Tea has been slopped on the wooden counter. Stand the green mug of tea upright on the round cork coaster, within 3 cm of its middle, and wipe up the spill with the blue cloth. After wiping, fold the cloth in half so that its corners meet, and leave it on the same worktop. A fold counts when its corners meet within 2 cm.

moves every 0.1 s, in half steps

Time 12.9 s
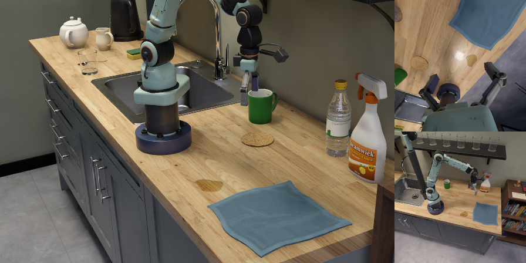C524 R525622574500600500467500406092e486541620

hold
R503504513502506501500
R506510534503514503500
R513520568509526505500
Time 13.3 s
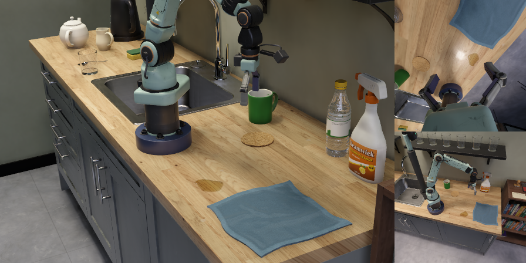C524 R525622577499600501463501407092e486541621

R517530601513540506500
R521536627516552508500
R524540643518560510500
R525542651519564511500
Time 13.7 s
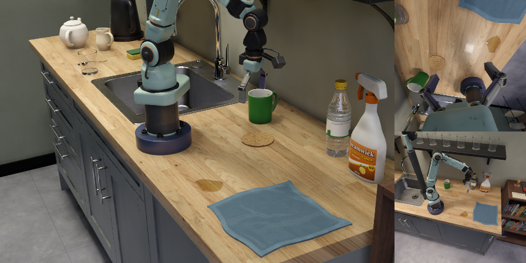C524 R529628597496599510438506422092e485540624

R526544652521566512500
R527544655522568511500
R527544655522568511500
R527544655522568511500
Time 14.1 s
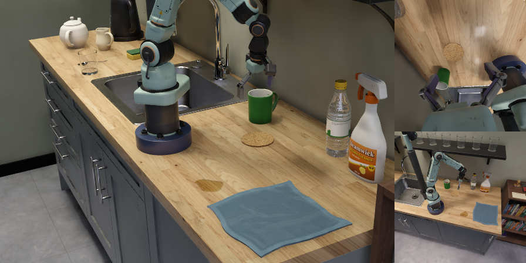C524 R533636622496597523413508451092e487540626

R527544655524568512500
R528544654522568511500
R528544654522568511500
R526542650521564510500
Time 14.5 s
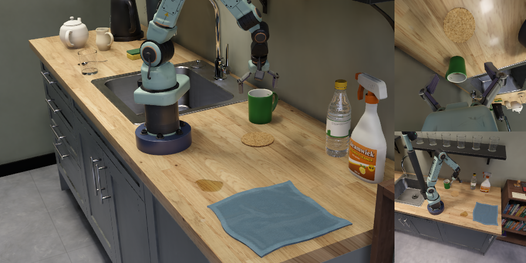C524 R537643647501594535401506488092e494542627

R524540643519560511500
R521534622516552508500
R517526595513540506500
R514518561509526502500
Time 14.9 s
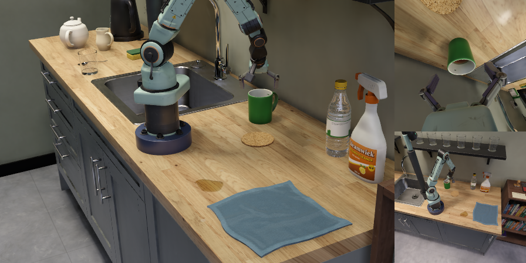C524 R540648667507590542401500516092e502546629

hold
hold
hold
R500500500
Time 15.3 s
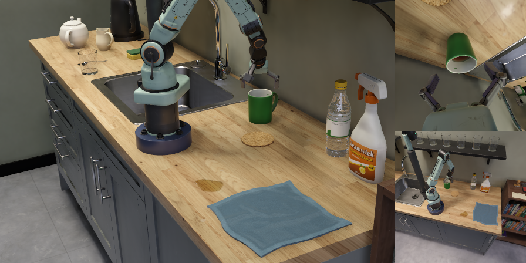C524 R541649669509590543402500519092e504547630

hold
R499504502
R499522507
R498542514
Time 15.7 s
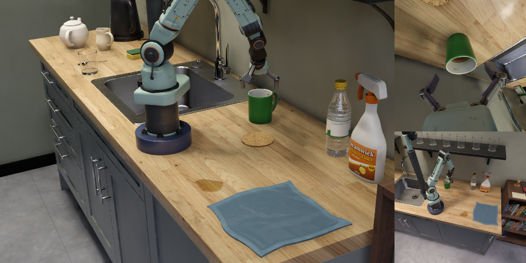C524 R541650669509590543402500519092e505548630

R501560524
R504568529
R506566531
R507556526
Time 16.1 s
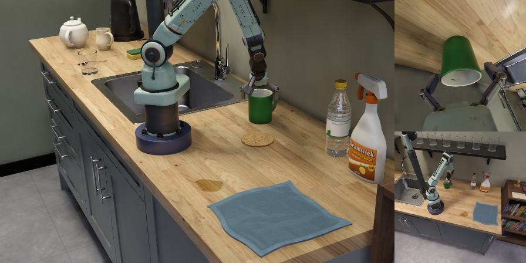C524 R541661674509590543402500519092e514555631

R503536518
R501518508
R500506503
hold
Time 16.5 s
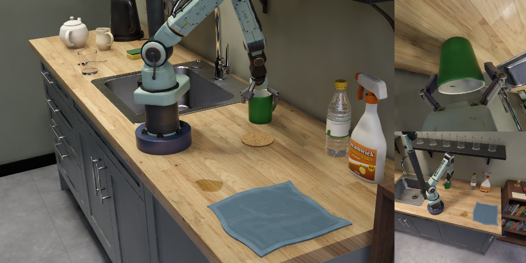C524 R541665676509590543402500519092e518559631

hold
R500500500500500500462
hold
hold
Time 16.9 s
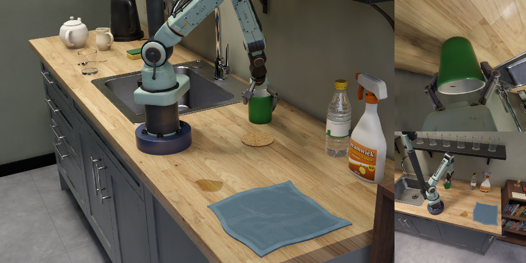C524 R542665676509590543402500519078e518559631

hold
hold
R499492502
R499482502
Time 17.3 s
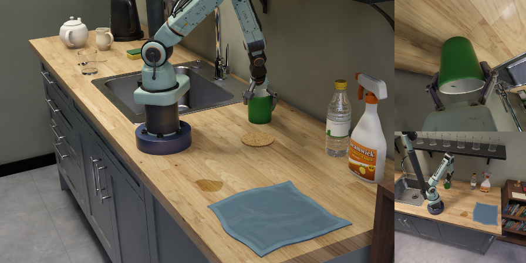C524 R541665676509590543402500519078e518559631

R498462493
R498444480
R494440454
R490454424
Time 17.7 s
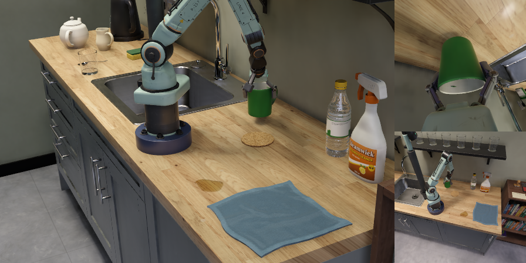C524 R541657672509590543402500519078e512553631

R484474401
R482490388
R481496385
R483500384
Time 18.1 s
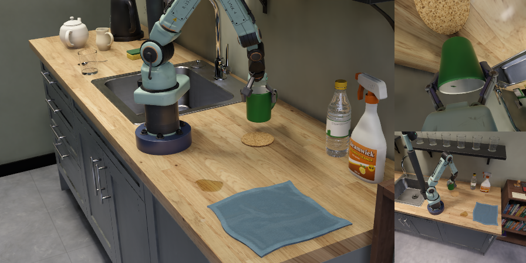C524 R538655654509590543402500519078e505550623

R484510395
R486524410
R489536439
R494538464
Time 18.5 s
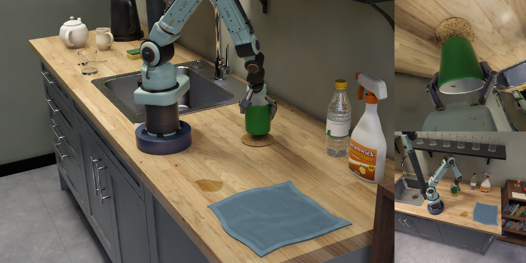C524 R536659640509590543402500519078e504551616

R497530482
hold
hold
R500500500
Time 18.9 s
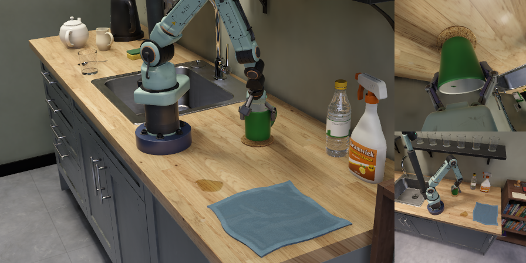C524 R536662639509590543402500519078e506554614

hold
hold
hold
R500502500
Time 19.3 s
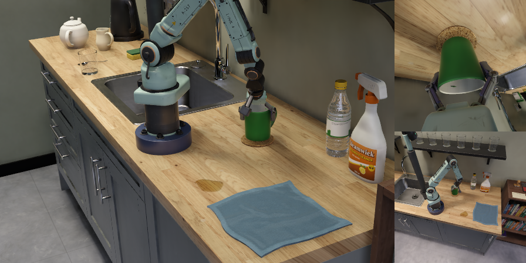C524 R536662639509590543402500519078e507554614

R500506500
R500510500
R500510500
R500508500
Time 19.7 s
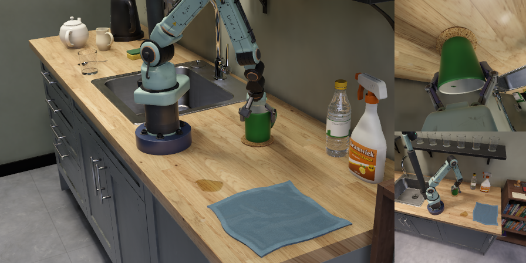C524 R536663639509590543402500519078e507555613

R500498500
hold
hold
hold
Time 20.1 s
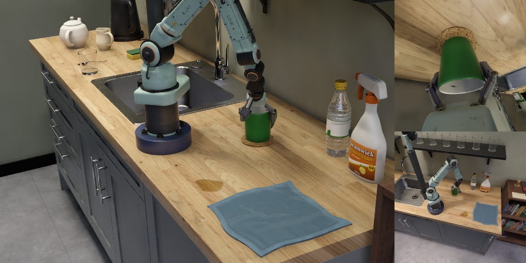C524 R536663639509590543402500519078e507555613

hold
hold
R500500500500500500514
hold
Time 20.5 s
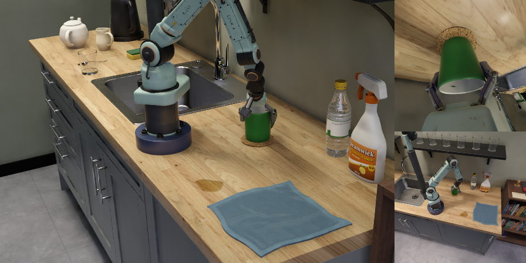C524 R536663639509590543402500519078e507555613

hold
hold
hold
hold
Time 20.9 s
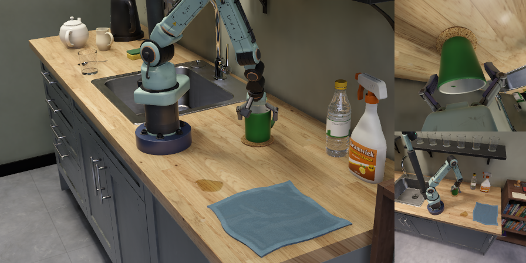C524 R536663639509590543402500519092e507555613

R498492496
R497476487
R495450472
R492422454499502502500
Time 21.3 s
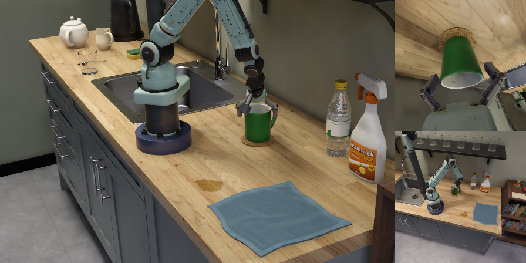C524 R536659636509590543402500519092e505553614

R488414427496502502500
R483434392489504504500
R479464363485504506500
R475490346482506506500
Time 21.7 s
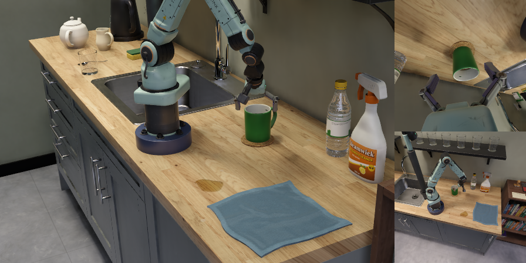C524 R533649622508592539402500521092e495546615

R474510340479506506500
R474524340479506506500
R474534340476506506500
R476540342476506506500
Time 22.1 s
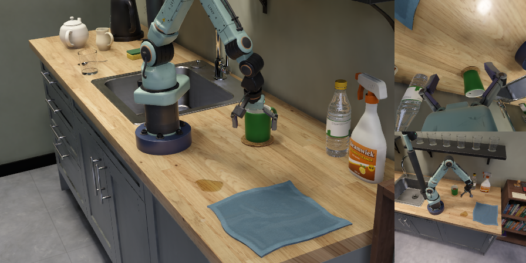C524 R529652593506596526403499525092e495550608

R476544342476506506500
R477546343479506506500
R476546342479508506500
R477546343478508505500
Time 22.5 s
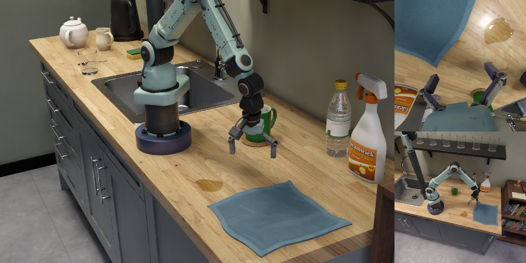C524 R525659567503599515404499529092e498558598

R476548345476506506500
R478550349478506505500
R481556367481506505500
R486568402485504503500
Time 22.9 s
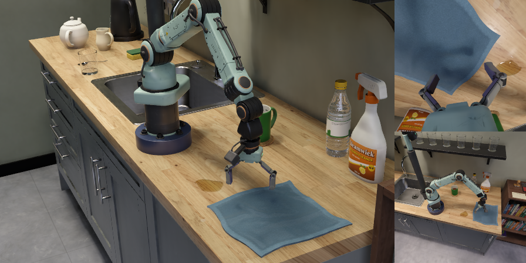C524 R522666545501600504405499532092e500571588

R492574441
R496570473
R501554490
R501532498
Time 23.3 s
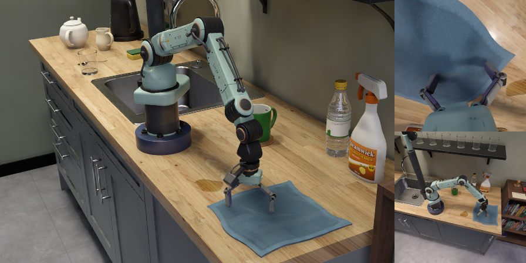C524 R521678538500600500405500533092e501581583

hold
hold
R502502501
hold
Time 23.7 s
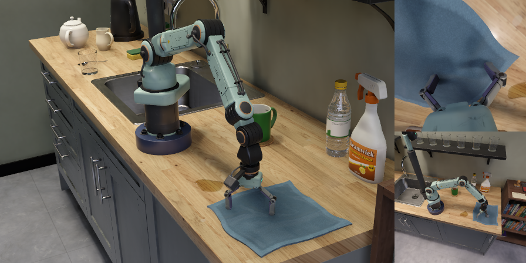C524 R521679538500600500405500533092e501582582

hold
hold
R497500503
R493502512
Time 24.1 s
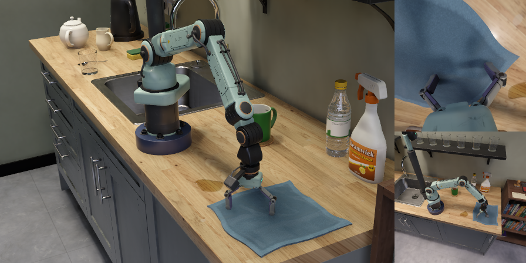C524 R521680538500600500405500533092e501582582

R485502524
R478504539
R472502549
R468504557
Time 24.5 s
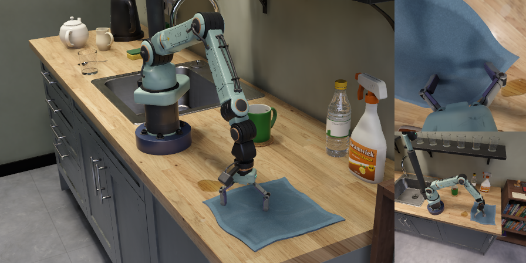C524 R518680543500600500405500533092e501578584

R466502560
R466504560
R464504561
R464504561
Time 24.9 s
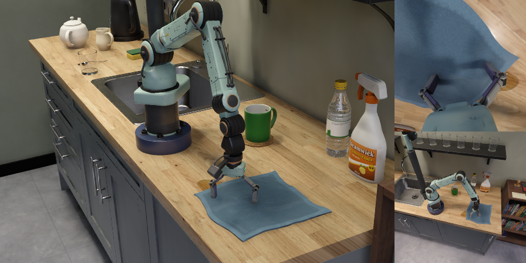C524 R512680554500600500405500533092e500573587

R464504561
R464504561
R464504561
R464504561
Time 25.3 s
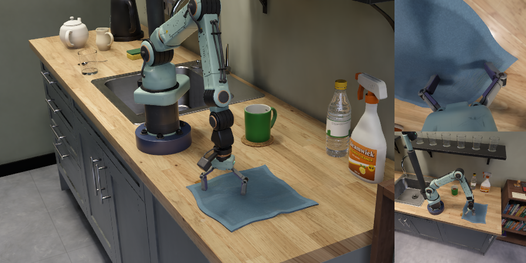C524 R506680563501600500405501533092e499568590

R467504561
R473504563
R489504556
R518504541
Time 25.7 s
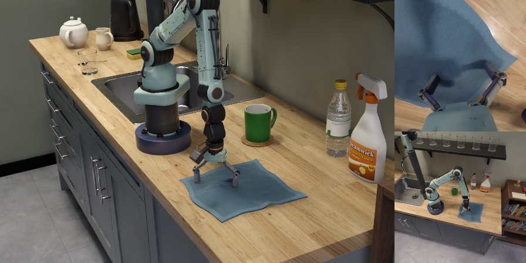C524 R503680573501600500405501533092e499565592

R543504520
R561504504
R570504494
R573504488
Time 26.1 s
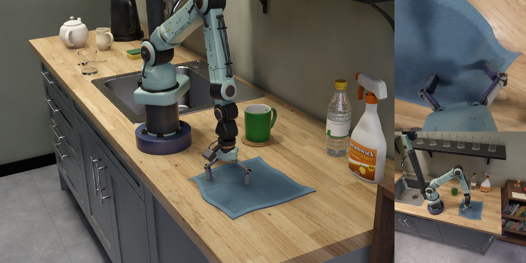C524 R511680574500600500405500533092e503565594

R574504486
R572504485
R571504487
R571504487
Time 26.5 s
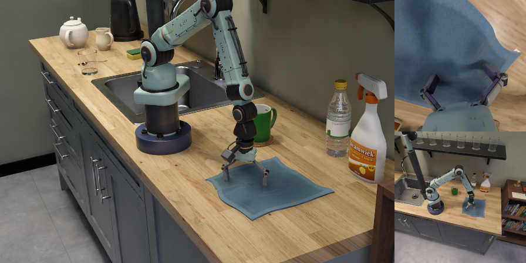C524 R521680572499600500405499533092e506568596

R568504487
R559504489
R546504492
R528504495
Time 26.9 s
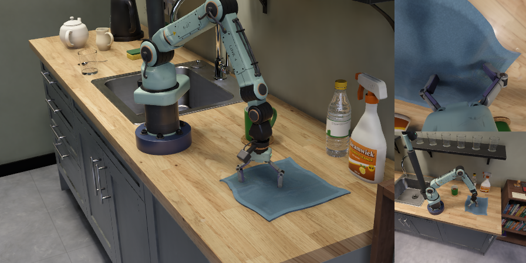C524 R531680570499600500405499533092e510571596

R515504497
hold
hold
hold
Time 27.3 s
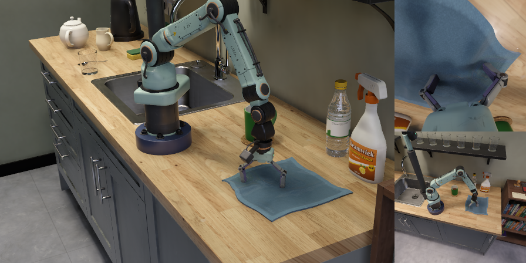C524 R532680570499600500405499533092e510571596

R503482500
R504460501498498499500
R511434512498484499500
R521424525500464500500
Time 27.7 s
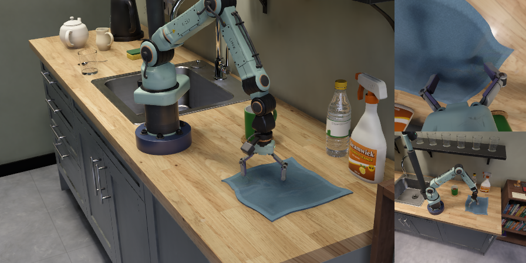C524 R533673571500600500404500529092e509568598

R532438543500440500500
R540464555500424500500
R544486563500414500500
R547496563500408500500
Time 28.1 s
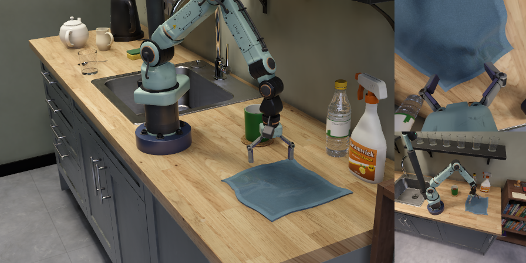C524 R539667580500600500401500487092e510562606

R547500563500406500500
R547500563502406501500
R544500563502408501500
R544500563500408500500
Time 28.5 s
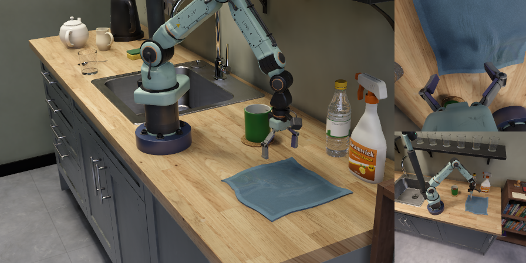C524 R547667590500600500421500438092e514562613

R547500563500408500500
R547500563500408500500
R544500560500418500500
R536500551500432500500
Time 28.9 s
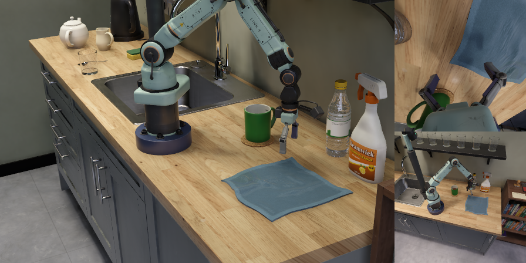C524 R554667600500600500460500408092e518563620

R524500533500456500500
hold
R503500505501492498500
hold
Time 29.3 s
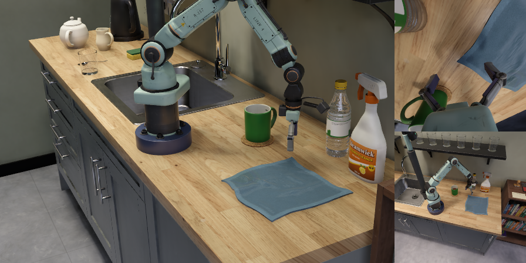C524 R556667603500600500474500403092e520563622

hold
R500500500500500500500
R500506500500500500460
R498516499500500500460
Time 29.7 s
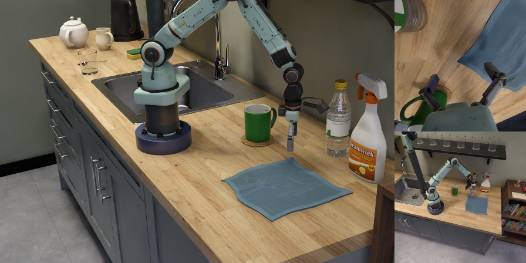C524 R556667603500600500474500403092e519563622

R497526500500500500460
R497534500500500500460
R500536500500500500460
R500536500
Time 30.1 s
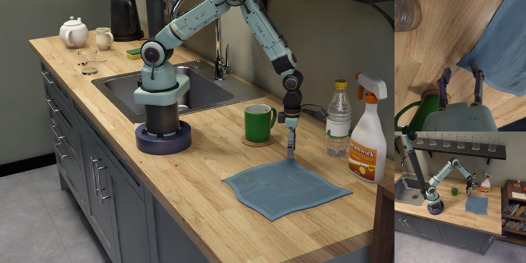C524 R556673603500600500474500403036e522566621

R500528500
hold
R500508500
hold
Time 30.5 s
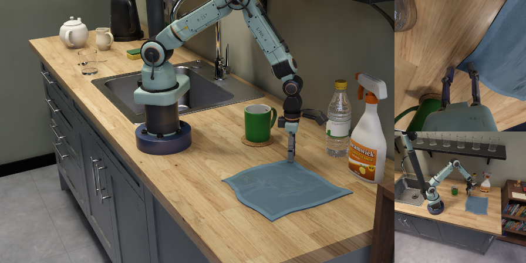C524 R556676603500600500474500403029e523568621

hold
hold
hold
hold
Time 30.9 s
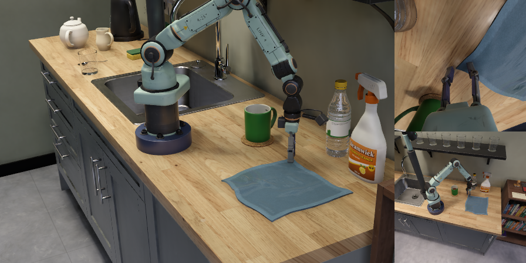C524 R556676603500600500474500403029e523568621

R500502500500500500470
hold
hold
hold
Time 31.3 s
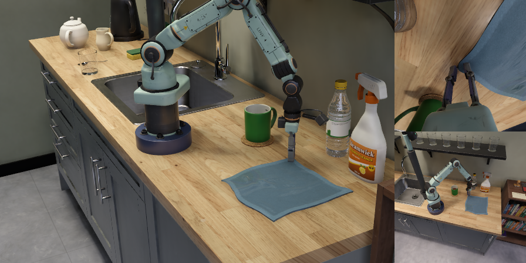C524 R556676603500600500474500403016e523568621

R499502502
hold
R499504502
hold
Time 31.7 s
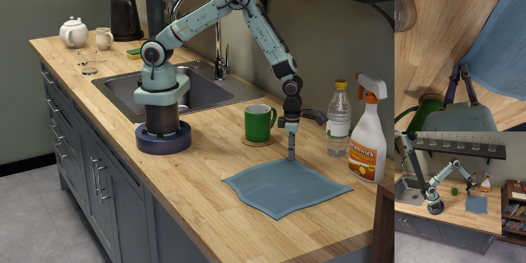C524 R556676603500600500474500403003e523568621

hold
hold
hold
hold
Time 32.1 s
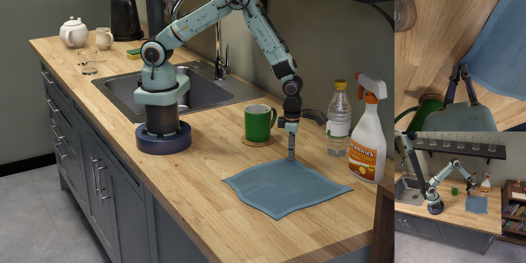C524 R556676603500600500474500403003e523568621

R499492494
R497478485502502501500
R494458469502506501500
R492442454503512500500
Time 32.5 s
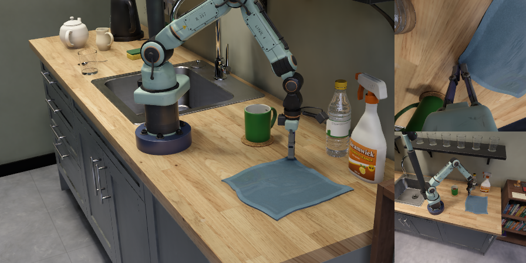C524 R555672600500600500473500404003e522567620

R486436442505518497500
R480438431508524496500
R469446425512530495500
R462454421516536493500
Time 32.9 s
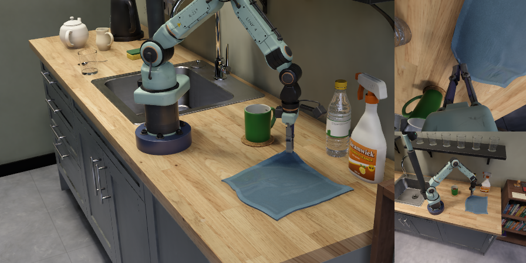C524 R552662589503600505460506409003e515562615

R453464422519546490500
R448476425519554487500
R443488434517560486500
R440498444518564484500
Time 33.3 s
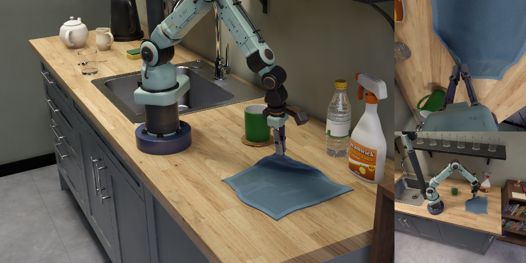C524 R543658577513598513436518426003e506560605

R439506457517566483500
R439512467514568483500
R440514481511568483500
R441516490508570484500
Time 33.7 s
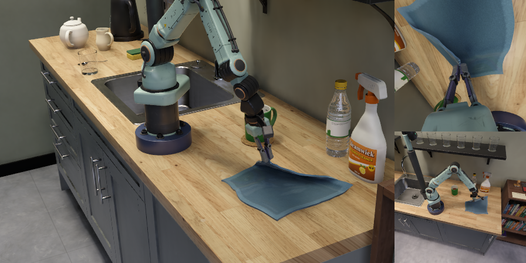C524 R534660572528595514415531457002e497558598

R442516501508570484500
R443516509506570484500
R443516515506568484500
R442516519503568484500
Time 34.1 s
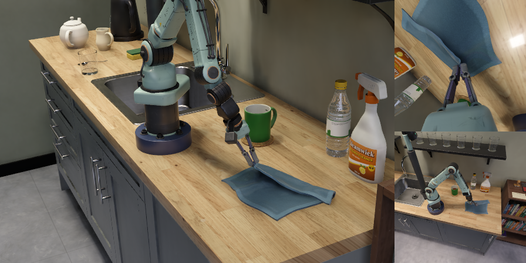C524 R524662573540592503409540493002e491556596

R438518521501564483500
R435518521500558482500
R442516517498542483500
R453514510499524486500
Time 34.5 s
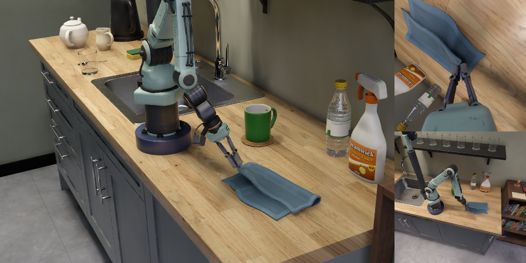C524 R515665576547588491414548519002e485556593

R471508504
hold
hold
hold
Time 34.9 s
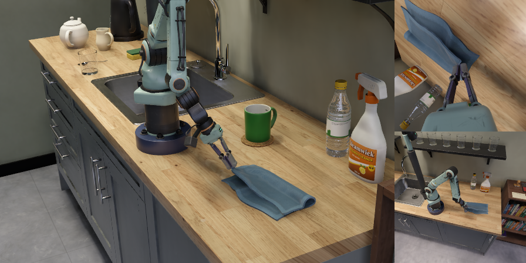C524 R511666577550586489417551522002e483557591

hold
R489502501500500497500
R480504502499500494500
R474514497498502490500
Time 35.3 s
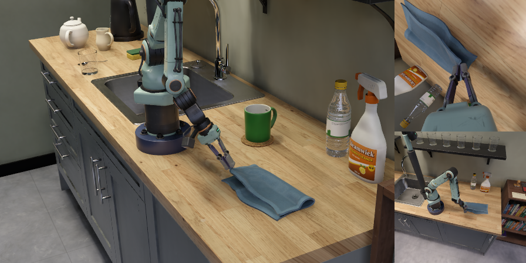C524 R510666577551585488418553522002e481558590

R477524494499500486500
R484528492496500483500
R490528494496500483500
R494520498497500487500
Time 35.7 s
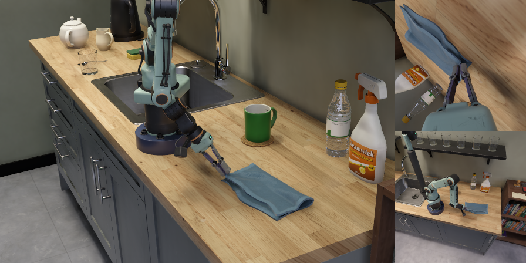C524 R507671576559580487423560521002e476565583

hold
R498502499500500497500
hold
hold
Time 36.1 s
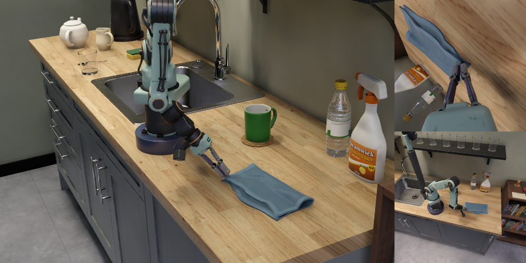C524 R507671575560579487424562521002e474567580

R500500500
R500500500500500500527
hold
hold
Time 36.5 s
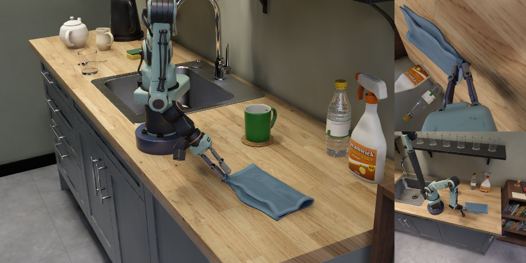C524 R507671575560579487424562521015e474567581

hold
hold
hold
hold
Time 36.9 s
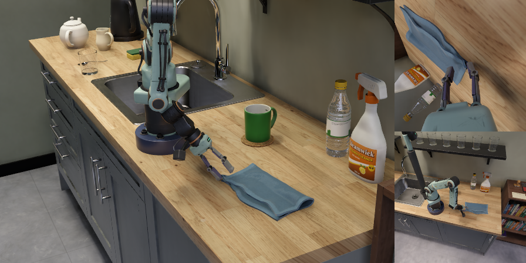C524 R507671575560579487424562521029e474567581

hold
R500498500500500503500
R498480499503500515500
R498458496507500532500
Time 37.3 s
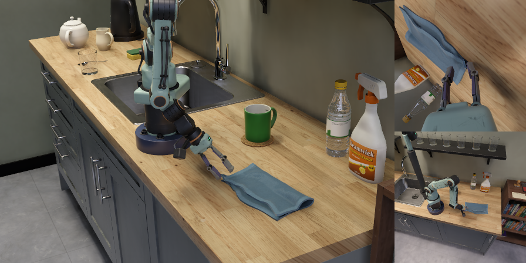C524 R507671575559580487423560521029e475566582

R509438495511498549500
R526428493514500561500
R546426492514500567500
R559426492513502568500
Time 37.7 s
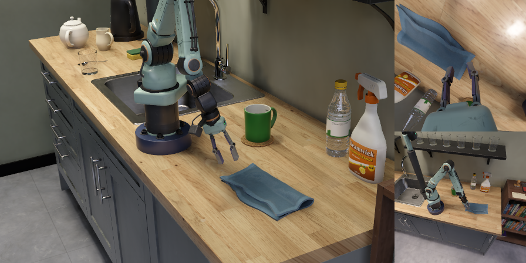C524 R511659574527596495407528523029e486550601

R559434492512504560500
R551448495510504550500
R533468499507502532500
R517484501
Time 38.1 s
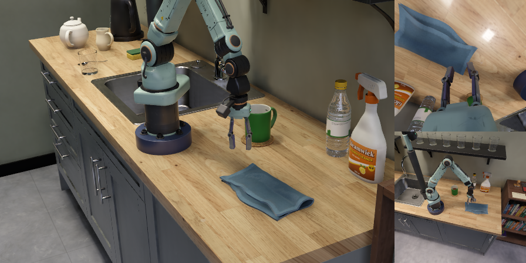C524 R519651573501600500403501526029e493548609

hold
hold
hold
hold
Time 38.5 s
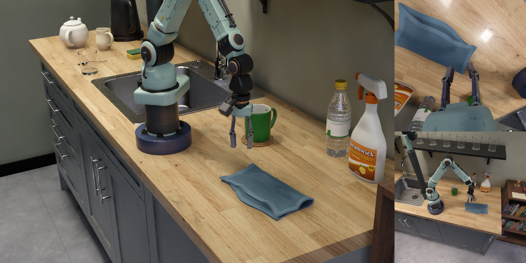C524 R519650574500600500403500525029e494548609

hold
hold
hold
hold
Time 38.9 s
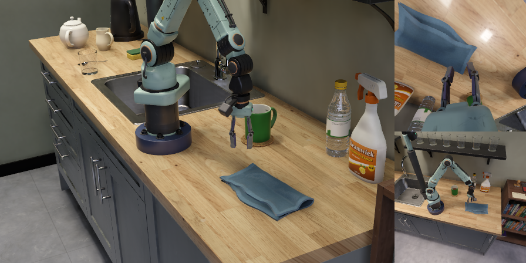C524 R519651574500600500403500525029e494548609

hold
hold
hold
hold
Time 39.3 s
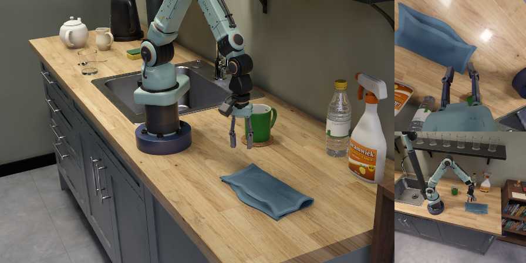C524 R519651574500600500403500525029e494548609

hold
hold
hold
hold
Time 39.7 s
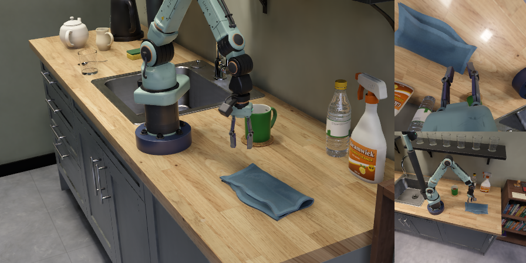C524 R519651574500600500403500525029e494548609

done
